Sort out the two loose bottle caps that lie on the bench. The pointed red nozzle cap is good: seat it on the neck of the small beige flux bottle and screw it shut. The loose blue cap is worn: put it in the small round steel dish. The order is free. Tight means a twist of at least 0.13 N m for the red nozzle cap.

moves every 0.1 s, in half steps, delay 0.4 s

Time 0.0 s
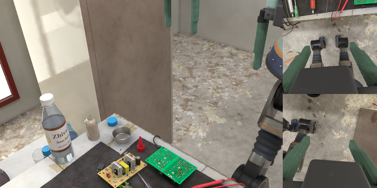C534 R519587456500600501427499569080e531539525 L557579376500600499427500569080e622526348

hold
R496514501
R489536501500504500500
R479562500500506500500
R469582499500508500495e490530499
R463594497500510500500e493514496
R461594498501512503500
R457590497499512502500e485526489
R456582494500512500500e483510482
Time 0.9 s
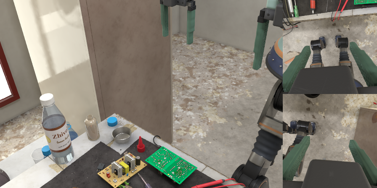C534 R516597456500600500430500571076e530545526 L557579376500600499427500569080e622526348

R456574494499512502495e482484471
R451570491499512502500e478458457
R443568486499514502496e471460445
R434568483499516502500e466478435
R426564481499520502496
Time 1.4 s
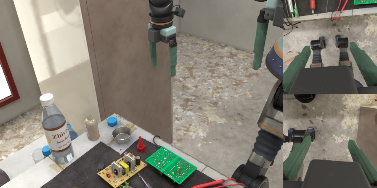C534 R505621455501600501438500578071e526550523 L557579376500600499427500569080e622526348

R417556478497522501500
R412546474497524501496
R408532473497526501500
R408522473497526501500
R428512477497520501500e482514423
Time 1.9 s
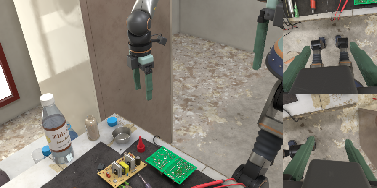C534 R488639452500600501451499587062e518542507 L557579376500600499427500569080e622526348

R449508482498514499500e493488410
R463500484499508502500e502478415
R478496491499504504497e502486453
R492496498499502502497
hold
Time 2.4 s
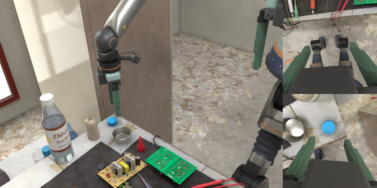C534 R466647446501600500471500596058e510547485 L557579376500600499427500569080e622526348

hold
hold
hold
hold
L500504500
Re503502505 L500512500e500512500
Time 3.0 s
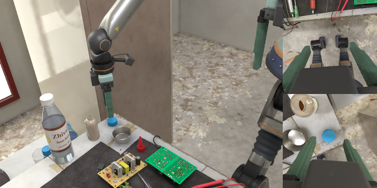C534 R462647444500600500474500596055e511544474 L557579376500600499427500569080e622526348

R500498500e504506508 L500520500e500522500
Re506508508 L500526500e499528502
Re506510508 L500530500e499532502
Re508514509 L500534500e500536500
R501500503e508514509 L500536500e500538500
Re508516509 L500538500e500538500
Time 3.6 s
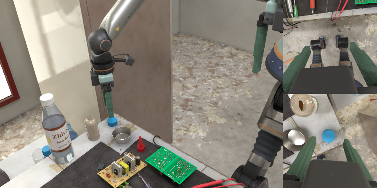C534 R462647444500600500474500597055e511545475 L557582376500600499427500569080e622529348

Re506516506 L500534500e500534500
Re507514504 L500528500e500528500
Re505512504 L500522500e500522500
R500502500 L500514500e500514500
L500508500
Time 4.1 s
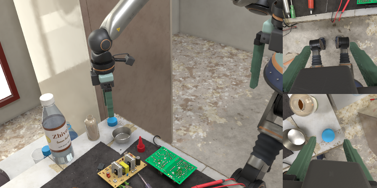C534 R462647444500600500474500596055e513548477 L557591376500600499427500569080e622538348

L500502500
hold
hold
R503514499
R505528497500500500495e494520506
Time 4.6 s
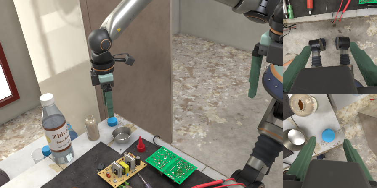C534 R462647444500600500474500596055e514551478 L557596376500600499427500569080e622543348

R507540498
R507546498
R503536497
R501522498
R500510500
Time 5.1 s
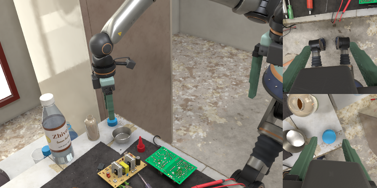C534 R463651444500600500474500596050e513553478 L557596376500600499427500569080e622544348

R500502500500500500497
R499500502500500500497
R499500502500500500493
hold
R500500500500500500493
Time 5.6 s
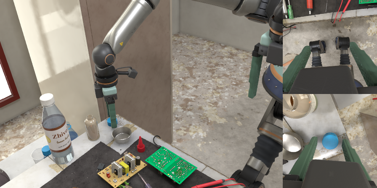C534 R463658444500600500474500596050e512557477 L557596376500600499427500569080e622544348

hold
R500500500500500500493
hold
hold
hold
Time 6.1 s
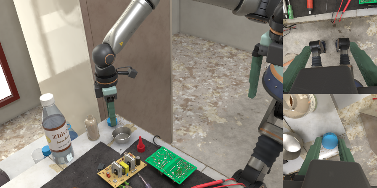C534 R463658444500600500474500596033e512557477 L557596376500600499427500569080e622544348

R500500500500500500493
R500500500500500500504
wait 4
R501480498
R504460495e506482514
R514448475e507478511
R524450451e508476494
R534470431e505486477
R539492422e501496463
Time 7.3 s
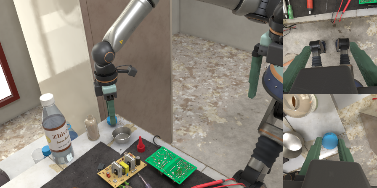C534 R463655444500600500474500596032e512556478 L557596376500600499427500569080e622544348

R530512438
R516520461498500499500
R508516482
hold
hold
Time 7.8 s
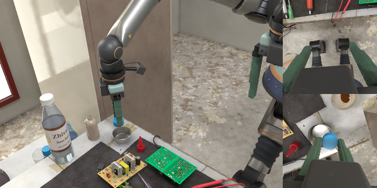C534 R471647428500600501473499596032e514552474 L557596376500600499427500569080e622544348

hold
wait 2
R499508502
R499516502
R500520500
R500518500500500500510
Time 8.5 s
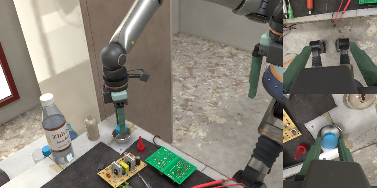C534 R473650425500600500474500596032e513553471 L557596376500600499427500569080e622544348

R500512500500500500508
hold
hold
hold
hold
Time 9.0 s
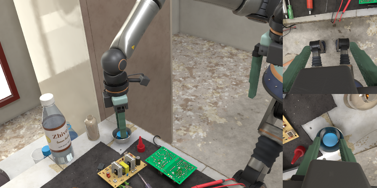C534 R473654425500600500474500596041e513555470 L557596376500600499427500569080e622544348

R500482500498496506500
R501464503494490511504
R504458508490482518500e513464552
R506466508487478521503
R508474509486478523500
R510478509486478523500
R512484510486478523500
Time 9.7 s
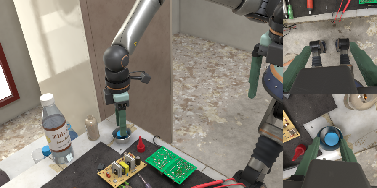C534 R473650425496600498470501595041e514552473 L557596376500600499427500569080e622544348

R512488508486476525500
R512490508488476526500
R512490508488476524500
R512490510486478523500e518484531
R513492511486478523503
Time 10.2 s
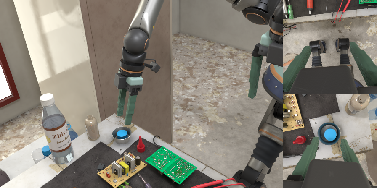C534 R475643427477596481450505586044e519543488 L557596376500600499427500569080e622544348

R514494509490480518500
R508496507493486515500
hold
R500500500499498502500
hold
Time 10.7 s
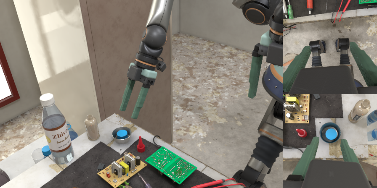C534 R479640429463585462432502573046e524539498 L557596376500600499427500569080e622544348

hold
hold
hold
hold
R497498501
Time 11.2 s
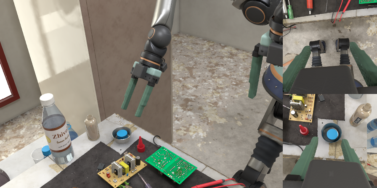C534 R481640430460581457427500568047e524544506 L557596376500600499427500569080e622544348

R494498505499502502500
R491498510499502504500e502522528
R489500515499504504500e502534540
R488500519499504504500e503542543
R488502517501504504500e504554547
R491506514501504504500e503570549
R495512509e503580545
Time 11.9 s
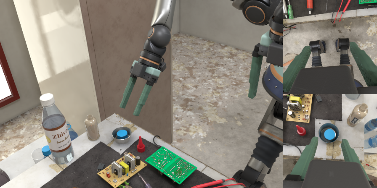C534 R479639431458580457427499569047e524545508 L557596376500600499427500569080e622544348

R501516503e503584537
R509518492500498500500e503592524
R515518480498496499500e502598515
R522518469499492497500e501600503
R527514460499490496500e500596492
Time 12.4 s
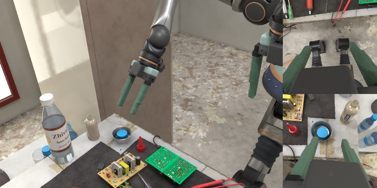C534 R477640434454578458429497571047e525562520 L557596376500600499427500569080e622544348

R531512455501488496500
R532506451501486498500
R531502453499486497500e498564472
R528500457499486497500e498554472
R524498464498488499500e500542475
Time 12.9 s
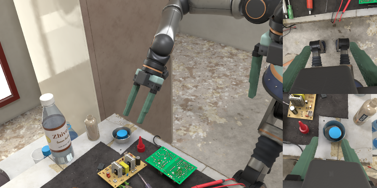C534 R482644427458579454425499566047e526587523 L557596376500600499427500569080e622544348

R517498474500492500500e500526481
R509498486500496500500e499514489
R503500497
hold
hold
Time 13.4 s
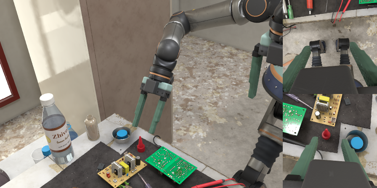C534 R489644415465579449418500557047e525604516 L557596376500600499427500569080e622544348

hold
R494516492500500500497
R489530482
R485542474500500500496
R483548474500500500494
R488538479
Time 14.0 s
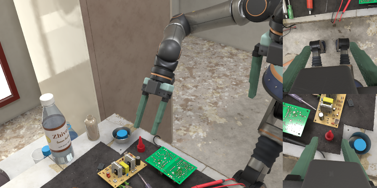C534 R490644414466579449417500556047e525606514 L557596376500600499427500569080e622544348

R493524487
R497512495
hold
hold
R500498500500500500493
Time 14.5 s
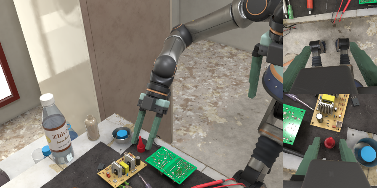C534 R486654408466579449417500556038e526614508 L557596376500600499427500569080e622544348

hold
R499500502500500500493
hold
R500500500500500500493
hold
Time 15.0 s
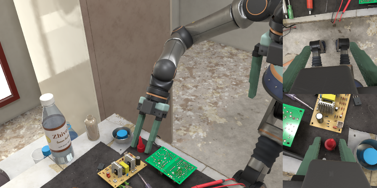C534 R486656408466579449417500556032e526615507 L557596376500600499427500569080e622544348

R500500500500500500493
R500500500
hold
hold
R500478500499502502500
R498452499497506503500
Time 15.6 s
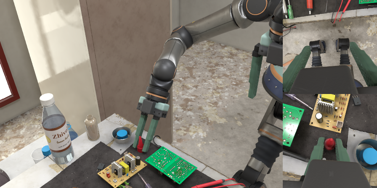C534 R486656408466579449417500556022e526615507 L557596376500600499427500569080e622544348

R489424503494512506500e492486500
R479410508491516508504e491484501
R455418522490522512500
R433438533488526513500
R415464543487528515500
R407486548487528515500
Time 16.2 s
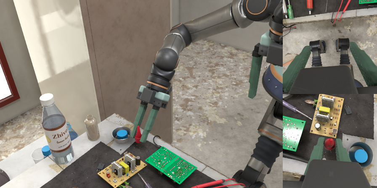C534 R484644408460576449421499561022e525613507 L557596376500600499427500569080e622544348

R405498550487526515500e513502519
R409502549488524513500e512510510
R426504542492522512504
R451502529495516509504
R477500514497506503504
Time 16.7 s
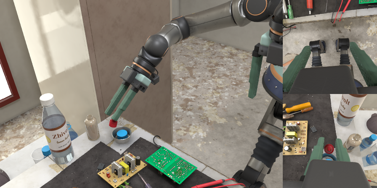C534 R464632419439564453438499578022e524607512 L557596376500600499427500569080e622544348

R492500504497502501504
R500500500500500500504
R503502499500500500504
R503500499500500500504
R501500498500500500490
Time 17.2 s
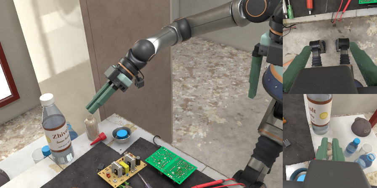C534 R449632427429556458449500586005e526609514 L557596376500600499427500569080e622544348

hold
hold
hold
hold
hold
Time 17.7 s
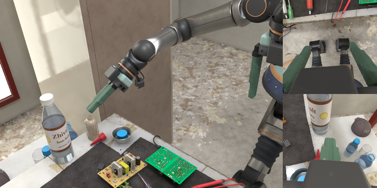C534 R449632426429556458449500586000e526609513 L557596376500600499427500569080e622544348

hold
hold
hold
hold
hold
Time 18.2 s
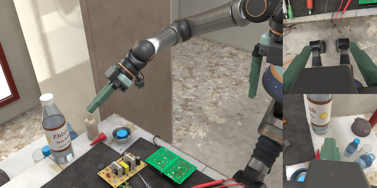C534 R449632426429556458449500586000e526610513 L557596376500600499427500569080e622544348

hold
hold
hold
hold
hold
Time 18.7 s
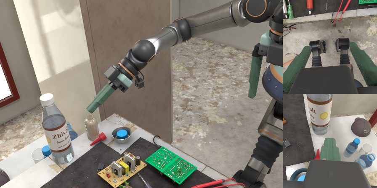C534 R449632426429556458449500586000e526610513 L557596376500600499427500569080e622544348

R508500496502502492510
R514498494507504483519
R522498490510506476500
R526500489512508468521
R529502488515508467500
R529504488515508467513
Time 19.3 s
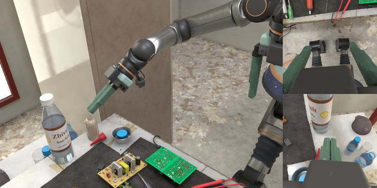C534 R450632426430559460450501587005e526609513 L557596376500600499427500569080e622544348

R526508489515508465500
R524512491515508465511
R521516492515508467500
R519520493515508467508
R516528495515508467500
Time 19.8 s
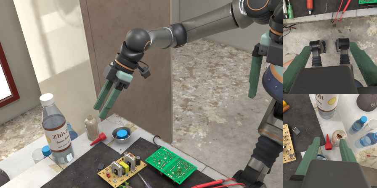C534 R457633423448581473457503590040e519609500 L557596376500600499427500569080e622544348

R511534497515508467506e488482452
R504540499513508466500e488476452
R502544501512508468503e490476451
R502540501510506474500e494482454
R499530502508504482500
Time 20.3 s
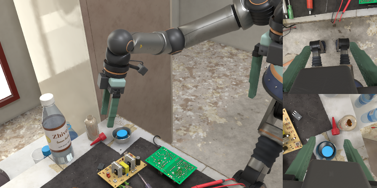C534 R462639421476596489465502594061e515607484 L557596376500600499427500569080e622544348

R499516502505504491500
hold
R500500500500500500500
hold
hold
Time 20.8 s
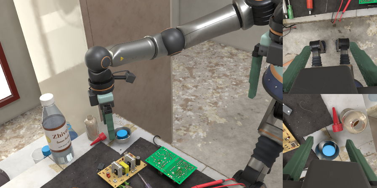C534 R462649421500600499471501596066e512602472 L557596376500600499427500569080e622544348

R492508498
R484520497
R481530494
R483534495
R489528496
R494518500
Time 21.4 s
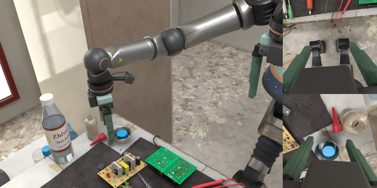C534 R462650421500600500471500596066e512602470 L557596376500600499427500569080e622544348

R498508499
R500504500
hold
R500500500500500500493
hold
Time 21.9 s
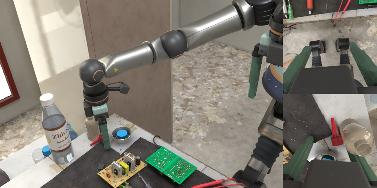C534 R458657420500600500471500596066e513601466 L557596376500600499427500569080e622544348

R500500500500500500493
R500500500500500500493
R500500500500500500493
R500500500500500500493
R500500500500500500493
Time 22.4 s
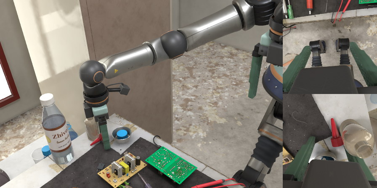C534 R458657420500600500471500596059e513602465 L557596376500600499427500569080e622544348

R500500500500500500493
R500500500500500500493
R500500500500500500493
R500500500500500500493
R500500500500500500493
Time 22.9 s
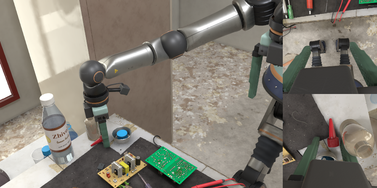C534 R458657420500600500471500596042e513602465 L557596376500600499427500569080e622544348

R500500500500500500493
hold
R500500500500500500493
R500500500500500500493
hold
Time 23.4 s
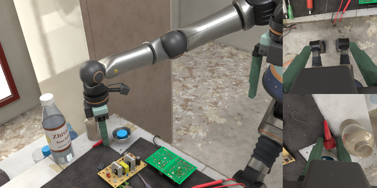C534 R458657420500600500471500596025e513602465 L557596376500600499427500569080e622544348

hold
R503478497500508500500
R508460496500518500500
R513460493500526500500
R517470493502534501500
R519480493502538501500
R519488493500538500500
R519494493501536498500
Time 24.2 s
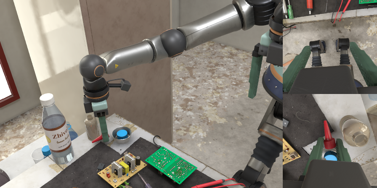C534 R459652420500600500480500598025e513601466 L557596376500600499427500569080e622544348

R519498493501536498500
R519500491500536500500e506518500
R519498493500536500500e506518500
R519498491500538500500e500504506
R519500493500538500500e499502510
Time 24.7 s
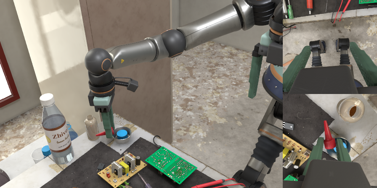C534 R464648418500600500514500599025e513602468 L557596376500600499427500569080e622544348

R519500493500536500500e501506504
R519500491501536498500e501502504
R519500491500538500500e498498508
R517498493500538500500e500500506
R519500493500538500500e498498508
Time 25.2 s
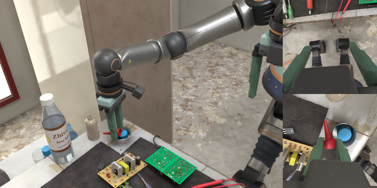C534 R469647416500600500548500588025e514604469 L557596376500600499427500569080e622544348

R519500493500536500500e497496510
R519498493500538500500e496492511
R519498491500538500500e498496506
R519500493500536500500e499500504
R519500493501536498500e498494506
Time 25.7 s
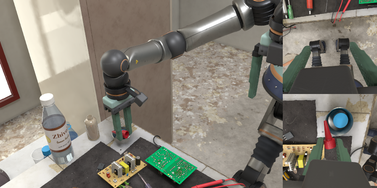C534 R475647414500600500575500566025e513605471 L557596376500600499427500569080e622544348

R519500493501538498500e499496504
R518498491500538500500e499496504
R519500491500538500500e496492505
R517500493500536500500
R519504493502536501500
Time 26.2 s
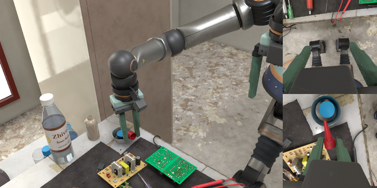C534 R480647412500600500593500536025e513603473 L557596376500600499427500569080e622544348

R519508493502538501500
R517514493500538500500
R517520493500536500500
R514522496500530500500
R509518497500522500500
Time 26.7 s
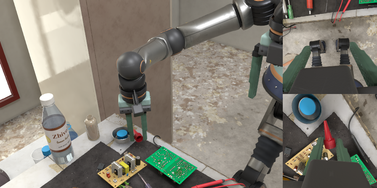C534 R485648410500600500600500502025e513603474 L557596376500600499427500569080e622544348

R504510499500512500500
hold
R500500500
hold
R500502500
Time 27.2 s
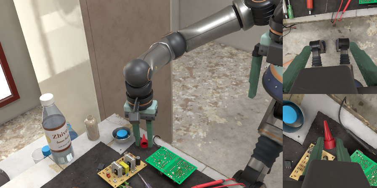C534 R489652408500600500597500474025e514606474 L557596376500600499427500569080e622544348

R498508499
R497516497
R497520497
R499518497500500500513
R500510500
R500504500
hold
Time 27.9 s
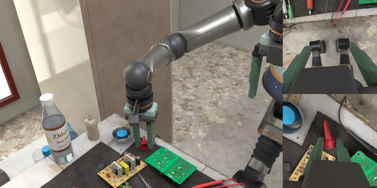C534 R489654408500600500596500474025e514607473 L557596376500600499427500569080e622544348

hold
hold
R499496502493498502500
R497490501484496503503
R497486501476494503500
R499484502470492503504
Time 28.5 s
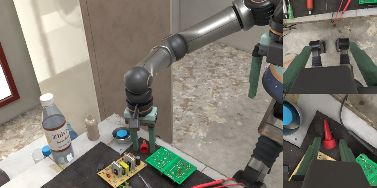C534 R488657408500600500597500474038e515608473 L557596376500600499427500569080e622544348

R499484504465492504500
R499488504465492504500
R497492503465492504500
R497496503465492504500
R499496504465492504500e523502562
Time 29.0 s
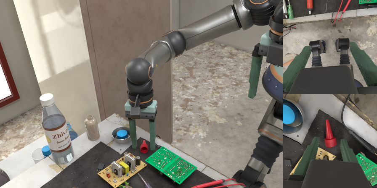C534 R488654408498599483598498478042e515608483 L557596376500600499427500569080e622544348

R499498504465492506500
R499498504465492506500
R499498504467490504500
R498496506467490504500
R500496506465492504500
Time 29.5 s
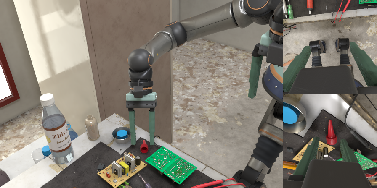C534 R488652409497588452599496487042e520608502 L557596376500600499427500569080e622544348

R500498506465492504500
R500498506467492504500
R501498504474494504500
R501498503480496504500
hold
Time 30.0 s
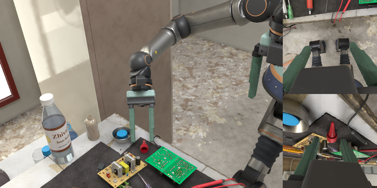C534 R488651410500568427600497497042e526607515 L557596376500600499427500569080e622544348

R500500500
hold
hold
R502508494498498499497
R504514487498498499494
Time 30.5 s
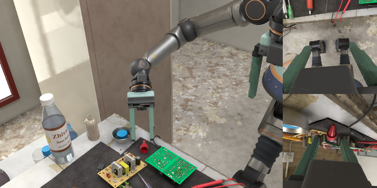C534 R488650412501550414600500502042e532612519 L557596376500600499427500569080e622544348

R505520483
R503522482
R503518484
R501512490
hold
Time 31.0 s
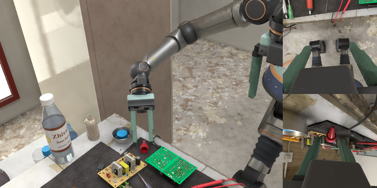C534 R489652410502550413600500503036e532614517 L557596376500600499427500569080e622544348

hold
R500500500500500500493
hold
R500500500500500500493
R500500500500500500493
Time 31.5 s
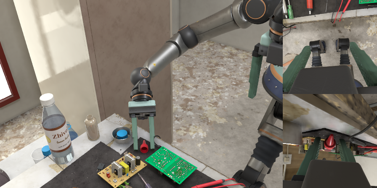C534 R489656407502550413600500503036e532617514 L557596376500600499427500569080e622544348

R500500500500500500493
R500500500500500500493
hold
R500500500500500500493
hold
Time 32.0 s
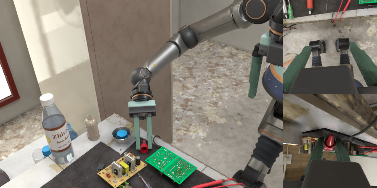C534 R489656407502550413600500503022e532617514 L557596376500600499427500569080e622544348

hold
R499488502504498508500
R497476503505494516500
R492468504507490523500
R488462505509488530500
R487466507511486533500
R487470508511486533500
R485476508511486531500
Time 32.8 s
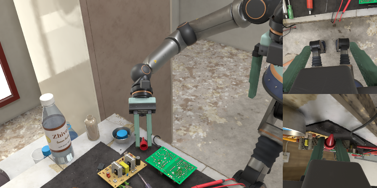C534 R489652407501552415600508506022e531615515 L557596376500600499427500569080e622544348

R483480507511486531500
R484484510511486531500
R484484510511486531500
R482486509513486533500
R482488509513484533500
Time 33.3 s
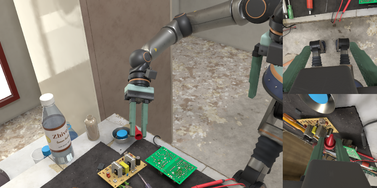C534 R485644409494560420591536520022e527607517 L557596376500600499427500569080e622544348

R482488509511486531500
R480488510513486531500
R480488510513486531500
R480490510514486529500
R480490510514486529500
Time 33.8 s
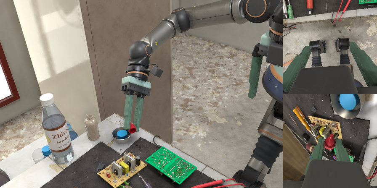C534 R480640412485565426572558537022e526602518 L557596376500600499427500569080e622544348

R480490510513486531500
R480492510515486532500
R477492512516486530500
R477490512516486530500
R477490512516486530500
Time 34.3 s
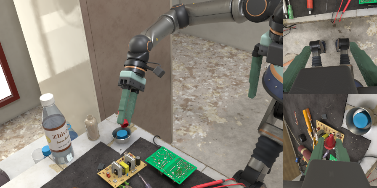C534 R475637415475568432547570553022e524598518 L557596376500600499427500569080e622544348

R480492510516486530500
R477494512516488530500
R476494511518488531500
R477492512518486531500
R478494510516486528500
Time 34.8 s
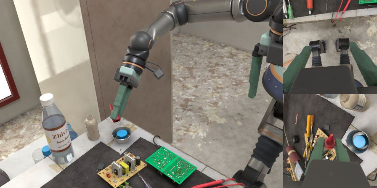C534 R469635418464569437518571568022e524596518 L557596376500600499427500569080e622544348

R477496512518488529500
R477496512518488531500
R478496510518488531500
R478498510518488529500
R478498510520488529500
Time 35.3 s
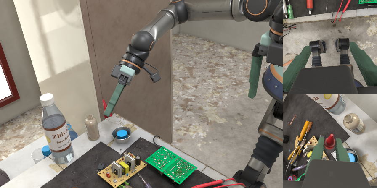C534 R463633421452566443489560579022e524594519 L557596376500600499427500569080e622544348

R477498512520488529500
R480498510520488529500
R480500510520490529500
R480502510520490529500
R481502509521490527500
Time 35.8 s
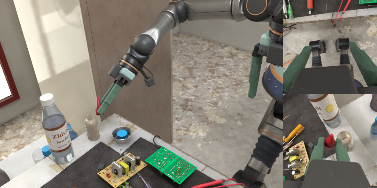C534 R457633423440560448465539585022e524593519 L557596376500600499427500569080e622544348

R481502509519490527500
R483500507516492524500
R487500507512494516500
R493500502506496508500
hold
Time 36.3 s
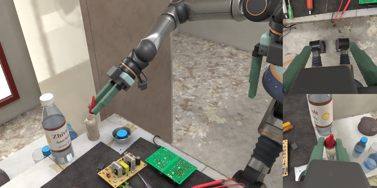C534 R451633426430552452449511585022e524594519 L557596376500600499427500569080e622544348

hold
hold
R505506497
R506510494
R504512493
R501510496
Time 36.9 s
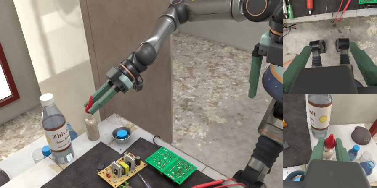C534 R449633427426547452445499584022e524595519 L557596376500600499427500569080e622544348

R500508500
R500508500
R499506497
R497502497
R497500495
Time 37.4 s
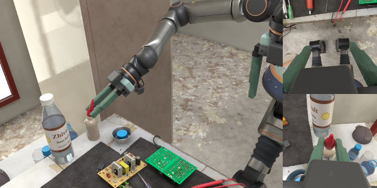C534 R450635426426547452445500584022e524597519 L557596376500600499427500569080e622544348

R495500496
R496502501503500499500
R494502505503500497500
R497504503505502491500
R499504497509500486500
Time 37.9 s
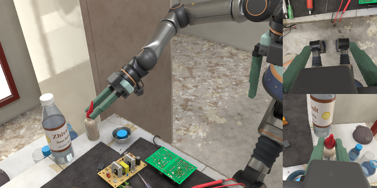C534 R449636425426547452445500584022e524598518 L557596376500600499427500569080e622544348

R501506496513500479500
R501508498517500474500
R503510499517500474500
R504512499514500477500
R504514499509500486500
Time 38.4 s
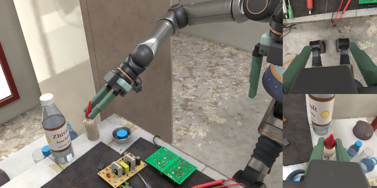C534 R448636425430556455445499584022e523598516 L557596376500600499427500569080e622544348

R502516501
hold
hold
hold
R500506500499500497500
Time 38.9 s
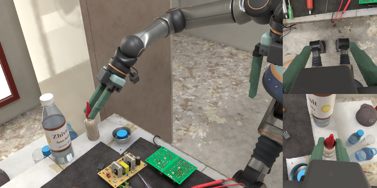C534 R449636425441572463445498584022e519599509 L557596376500600499427500569080e622544348

R500500500497500501500
R497496501491500514500
R497494503486500525500
R499494504483500528500
R502498501481500528500
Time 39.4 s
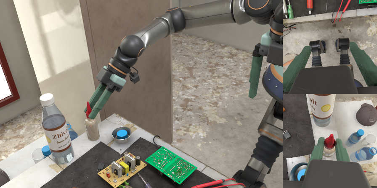C534 R449636425441571462445499584022e519599510 L557596376500600499427500569080e622544348

R504502499485498520500
R503502499493498510500
R499502497499500504500
R497502497
R495500496
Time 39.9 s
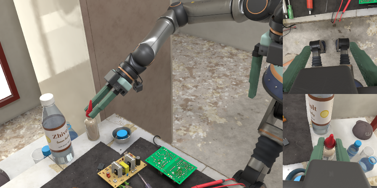C534 R449636426428552453445499584022e523596517 L557596376500600499427500569080e622544348

hold
R496500501
R497502503501500498500
R497502501504500495500
R498502499507500492500
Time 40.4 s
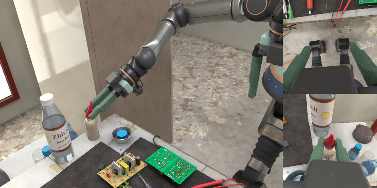C534 R449636425427549452445499584022e524597517 L557596376500600499427500569080e622544348

R501504498506502487500
R500504500509502486500
R498504499509500486500
R501504498509500484500
R501504498512500483500
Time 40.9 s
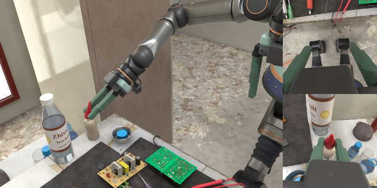C534 R448636425429554454445499584022e523597516 L557596376500600499427500569080e622544348

R501502498512500483500
R503504499509500486500
R502504501505500491500
hold
hold
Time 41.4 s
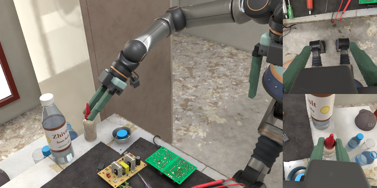C534 R448637425438568460445499584022e520598512 L557596376500600499427500569080e622544348

hold
hold
hold
hold
hold
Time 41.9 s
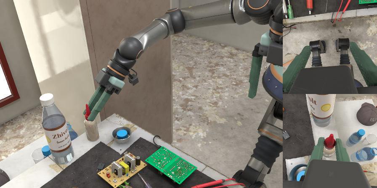C534 R448638425442572463445499584022e519599509 L557596376500600499427500569080e622544348

hold
hold
hold
hold
hold
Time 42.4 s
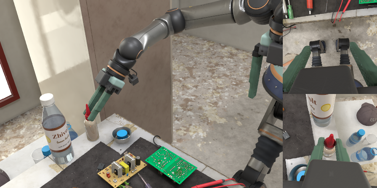C534 R448638425442572462445499584022e519599509 L557596376500600499427500569080e622544348

hold
hold
hold
R500502500500500500518 L487502500500494500494
R499504502500498500523 L475506500500486500482
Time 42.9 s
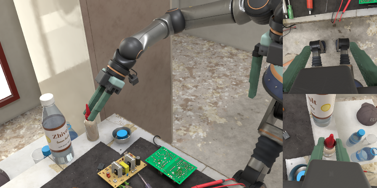C534 R448638425442572462445499584022e519599509 L557596376500600499427500569080e622544348

R501508503497494503500 L461510503500476500500
R503512505493492508521 L451512501500470500480
R506520508489486515500 L445512502500470500500
R508526509486482519508 L445512502500470500491
R508524507487484515500 L458510501500474500500
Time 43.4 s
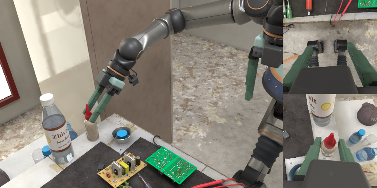C534 R448639425442572462445499583038e519599509 L553597376500600499423500563066e620544350

R507516504490488512500 L470508501500482500500
R504508501 L483504501
R502502501499498502500 L494500500499498502500
hold
hold
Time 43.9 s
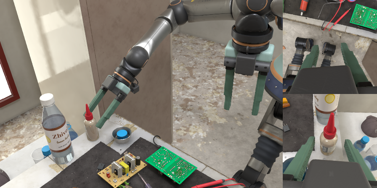C534 R450644427439559447434500575060e523595518 L540600376500600500409501541044e610548360

R497508497
R492514491500500500496
R488520486
R486522485
R487520488
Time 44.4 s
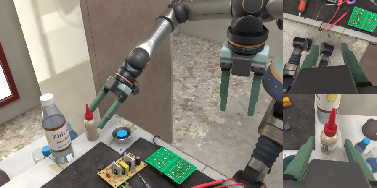C534 R450645427439558445433500574060e524594519 L539600376500600500408500539044e608549362

R490516491
R495508494
R499502497500500500497
hold
R499500502500500500493
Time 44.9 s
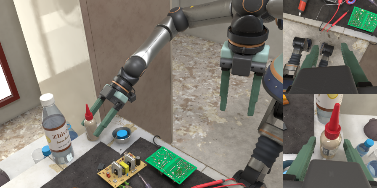C534 R447650424439558445433500574056e523600515 L539600376500600500408500539044e608549361

hold
R500500500500500500493
hold
R500500500500500500493
hold
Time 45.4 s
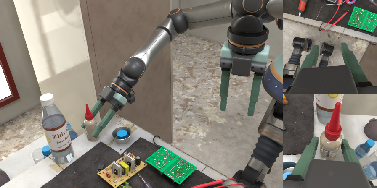C534 R447651423439557445433500574046e523601514 L539600376500600500408500539044e608549361

R500500500500500500493
hold
R500500500500500500493
hold
hold
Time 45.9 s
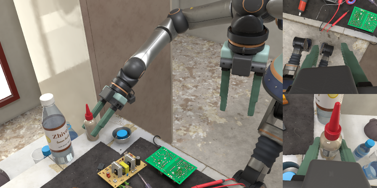C534 R447651423439557445433500574036e523601514 L539600376500600500408500539044e608549361

hold
R503476499 L500500500501454498500
R505450497 L500500500501408498500
R513424492500498500500 L500500500500392500500
R526412483500494500500 L499500502500392500500
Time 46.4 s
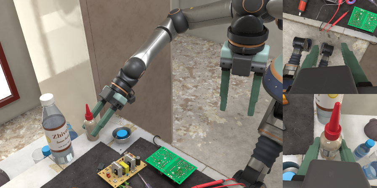C534 R447651423439557445433500574036e523601514 L539600376500600500408500539044e608549361

R549422471498488499500 L500500500498392499500e503484509
R571444460498482499500 L500500500498392499500
R585470449500478500500 L502500501500392500500
R593490445500476500500 L500500500500392500500
R597502445501474498500 L500500500500392500500
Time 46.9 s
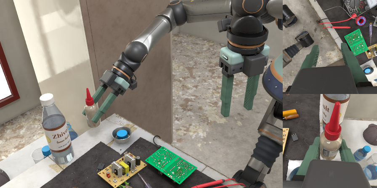C534 R451634421441557443431500572036e522594516 L539600376500600500410500457044e609548362

R597504447501474498500 L499500502500392500500e502484515
R595502444500474500500 L500500500501392498500
R595502446500476500500 L500500500501392498500
R597502447500476500500 L500500500498392499500
R598502447498474499500 L500500500498392499500
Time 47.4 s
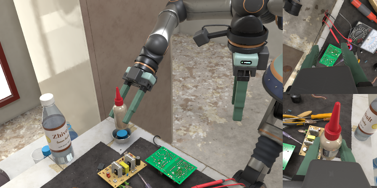C534 R476629407455558432417500556036e522592517 L539600376500600500490500401044e609544365

R597502447498474499500 L500500500500392500500
R597502447501474498500 L500502500500390500500
R597502447501474498500 L500500500499392497500e497502501
R598502447500474500500 L500500500499392497500
R598502447500476500500 L501500498500392500500e500502494
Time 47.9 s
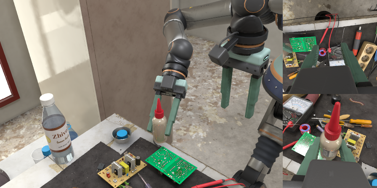C534 R502629393471557423406500535036e521600511 L539600376500600500579500439044e610541368

R593500452500476500500 L502500501500392500500
R578500459500480500500 L502500501501390498500
R557502472500486500500 L500500500499398497500
R532500485500492500500 L498500499498436499500
hold
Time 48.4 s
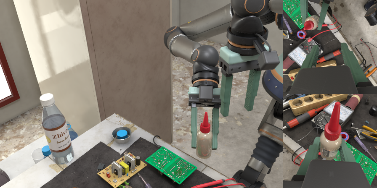C534 R529629378490557419401500512036e519611497 L539600376500600500594500535044e610540369

R500500500
hold
hold
hold
hold
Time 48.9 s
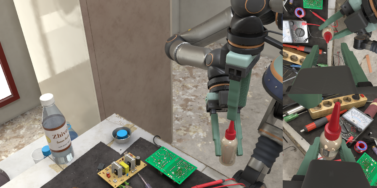C534 R539629373498557418400500503036e519615487 L539600376500600500558500582044e610538371

hold
hold
hold
hold
hold
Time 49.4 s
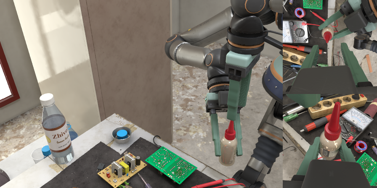C534 R539629373498557418400500503036e519615488 L539600376500600500558500581044e610538371

hold
hold
hold
hold
L497512501
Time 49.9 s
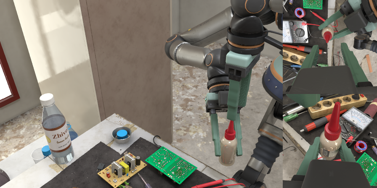C534 R539629373498557418400500503036e519615488 L539600376500600500558500581044e610538371

L496528501500500500497
L494544500
L492552500
L494552498e490528484
L496546499500500500497e491528481
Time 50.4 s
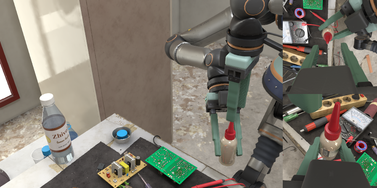C534 R539629373497557418400500503036e519615488 L538602376500600500558500581044e610539371

L498532499e496518486
L499520502
L500510500
hold
hold
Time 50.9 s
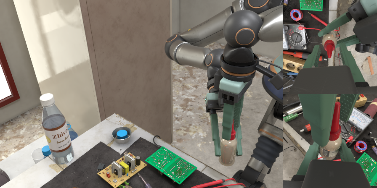C534 R539629373497557418400500503036e519615488 L537615376500600500558500581038e607545368

L500500500500500500493
hold
L500500500500500500493
hold
L500500500500500500493
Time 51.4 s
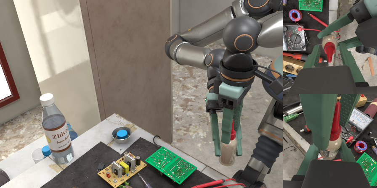C534 R539629373497557418400500503036e519615488 L537617376500600500558500581038e607546367

hold
L500500500500500500493
hold
hold
hold
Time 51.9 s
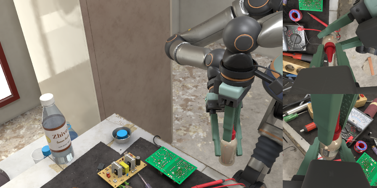C534 R539629373497557418400500503036e519615488 L537617376500600500558500581022e607546367

hold
L500500500502544501500
L500500500502590501500
L500500500501608503500
L500498500501608503500
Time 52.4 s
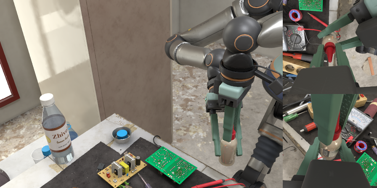C534 R539629373497557418400500503036e519615488 L537617376500600500558500581021e607546367

L500498500500608500500
L500498500500610500500
L499500502502610501500
L500500500502608501500
L500498500502608501500
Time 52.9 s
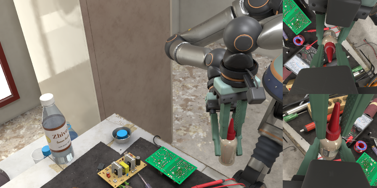C534 R539629373497557418400500503036e519615488 L537617376500600500599500512021e607549364

L500498500502610501500
L500498500502610501500
L500498500502608501500
L500498500502610501500e501506496
L500498500502610501500
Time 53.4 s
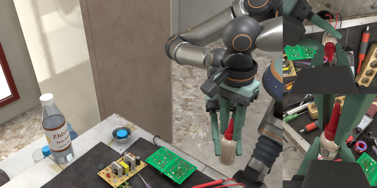C534 R539629373498557418400500503036e519615488 L537617376500600499561499421021e606553361

L500496500500608500500
L500496500500610500500
L499498502502608501500
L500498500502608501500
L500498500500610500500
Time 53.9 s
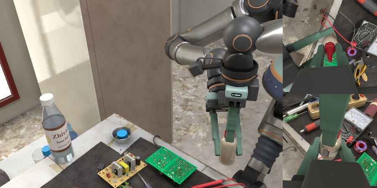C534 R539629373498557418400500503036e519615488 L537617376500600500464500407021e606556360

L500496500500610500500
L500496500500608500500
L500498500500608500500
L500498500500608500500
L500498500500610500500
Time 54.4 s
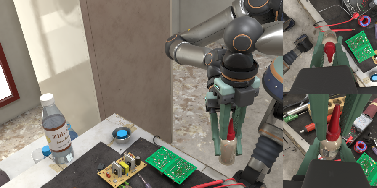C534 R539628373498557418400500503036e519615488 L537617376500600500402500482021e606559358

L500496500500610500500
L500496500500604500504
L501498503500566500500
L502498501500526500500
hold
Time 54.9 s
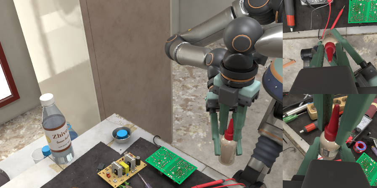C534 R539628373497557418400500504036e519615488 L537617376500600500433500574022e606562357

hold
hold
hold
hold
hold
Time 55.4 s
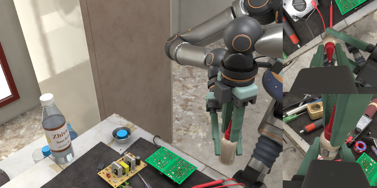C534 R539628373497557418400500504036e519615488 L537617376500600500466500594022e606563357

L499494502
hold
hold
hold
hold
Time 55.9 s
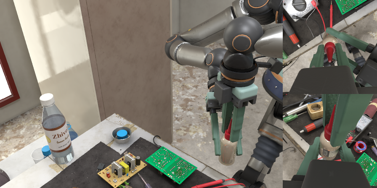C534 R539628373497557418400500504036e519615488 L537617376500600500466500594021e606563357

hold
hold
hold
L502496501500502500522
hold
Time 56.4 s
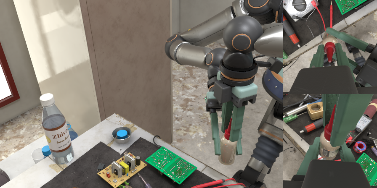C534 R539628373497557418400500504036e519615488 L537617376500600500466500594021e606563357

hold
hold
hold
L500492500
L500476500
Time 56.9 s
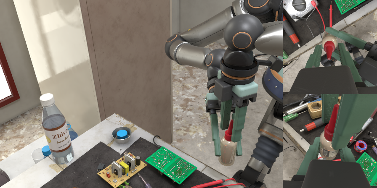C534 R539629373497557418400500503036e519615488 L537616376500600500466500594037e606562357

L500454500
L498434499
L500434500
L500450500
L500470500
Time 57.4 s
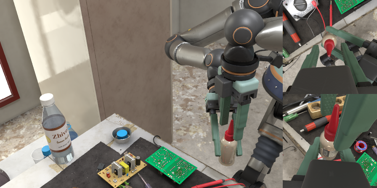C534 R539629373498557418400500503036e519615488 L537613376500600500466500594043e606561358

L500488500
hold
hold
hold
hold
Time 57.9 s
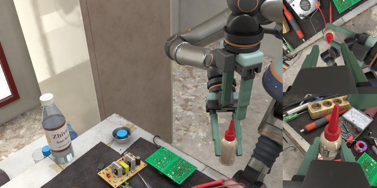C534 R539629373498557418400500503036e519615488 L537599376500600500466500594043e605555362

hold
L499504497
hold
L500502500
hold
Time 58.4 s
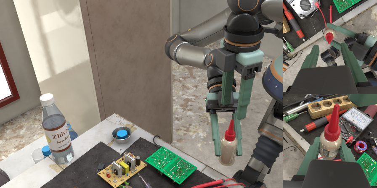C534 R539629373498557418400500503036e519615488 L537599376500600500466500594043e605555362

hold
hold
hold
hold
hold
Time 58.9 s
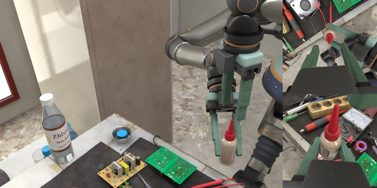C534 R539629373498557418400500503036e519615488 L537600376500600500466500594043e605555362

R477500512500506500500
R452500525500512500500
R429498539500518500500
R412498546500522500500
R402498551500524500500
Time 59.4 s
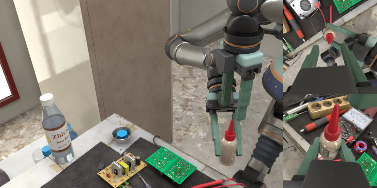C534 R539629374497557418400500503036e519615488 L537600376500600500466500594043e605555362

R400498552500526500500
R402498553500526500500
R403498553500526500500
R403496553499526502500
R404498552499524502500
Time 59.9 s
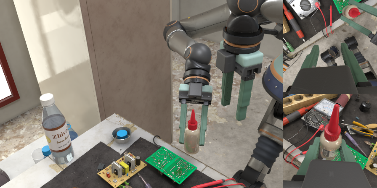C534 R516629385482558420403500522036e519608501 L537600376500600500466500594043e605555362

R403498553500524500500
R401498555500526500500
R403498555500526500500
R405498554500526500500
R406498552500524500500
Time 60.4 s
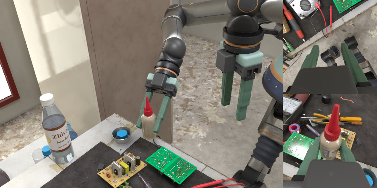C534 R490629399464557427410500544036e521597513 L537600376500600500466500594043e605555362

R406502552499524502500
R412514552499524502500
R420532546500520500500
R444554533502514501500
R466572521502508501500
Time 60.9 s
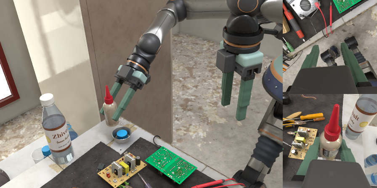C534 R463629414448558437423501564036e522591517 L537600376500600500466500594043e605555362

R484580510
R492576506
R499552504
R502526501
hold
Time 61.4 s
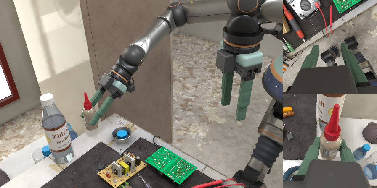C534 R447642423440558445433500574036e522596516 L537600376500600500466500594043e605555362

hold
hold
hold
R501506498500500500522
hold
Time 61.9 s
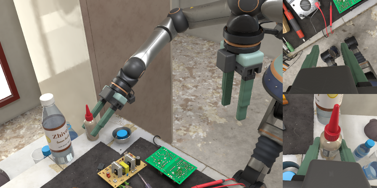C534 R447651423439557445433500574036e523601514 L537600376500600500466500594043e605555362

hold
hold
hold
hold
R503496503500500500505
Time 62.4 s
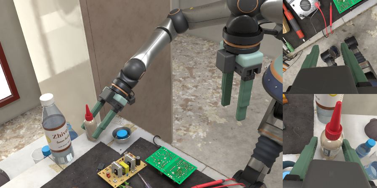C534 R447652423439557445433500574054e523601514 L537600376500600500466500594043e605555362

R511486512
R521472521500500500510
R532452531
R539434535500500500506
R540424533
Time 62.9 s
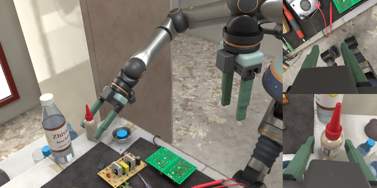C534 R447651424439557445433500574063e523601514 L537600376500600500466500594043e605555362

R533426529500500500503
R524438522
R517458514
R508478507
hold
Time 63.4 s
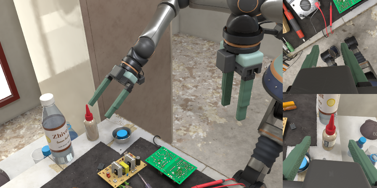C534 R457636432439557445433500574080e526582524 L537600376500600500466500594043e605555362

hold
hold
hold
hold
hold
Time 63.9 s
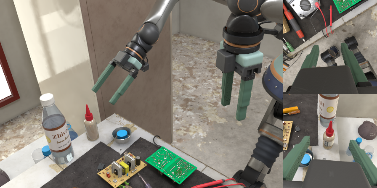C534 R460628435439558445433500574080e529568526 L537600376500600500466500594043e605555362

hold
hold
hold
hold
hold
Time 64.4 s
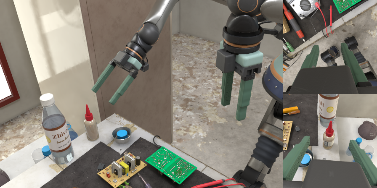C534 R460628435439557445433500574080e529568526 L537600376500600500466500594043e605555362

hold
hold
hold
hold
hold
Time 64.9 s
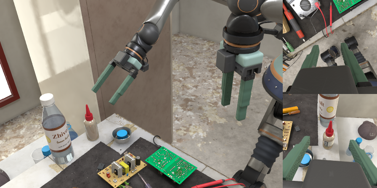C534 R460628435439557445433500574080e529568526 L537600376500600500466500594043e605555362

hold
hold
hold
hold
hold
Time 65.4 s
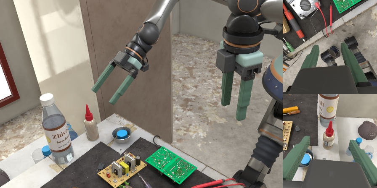C534 R460628435439557445433500574080e529568526 L537600376500600500466500594043e605555362

done
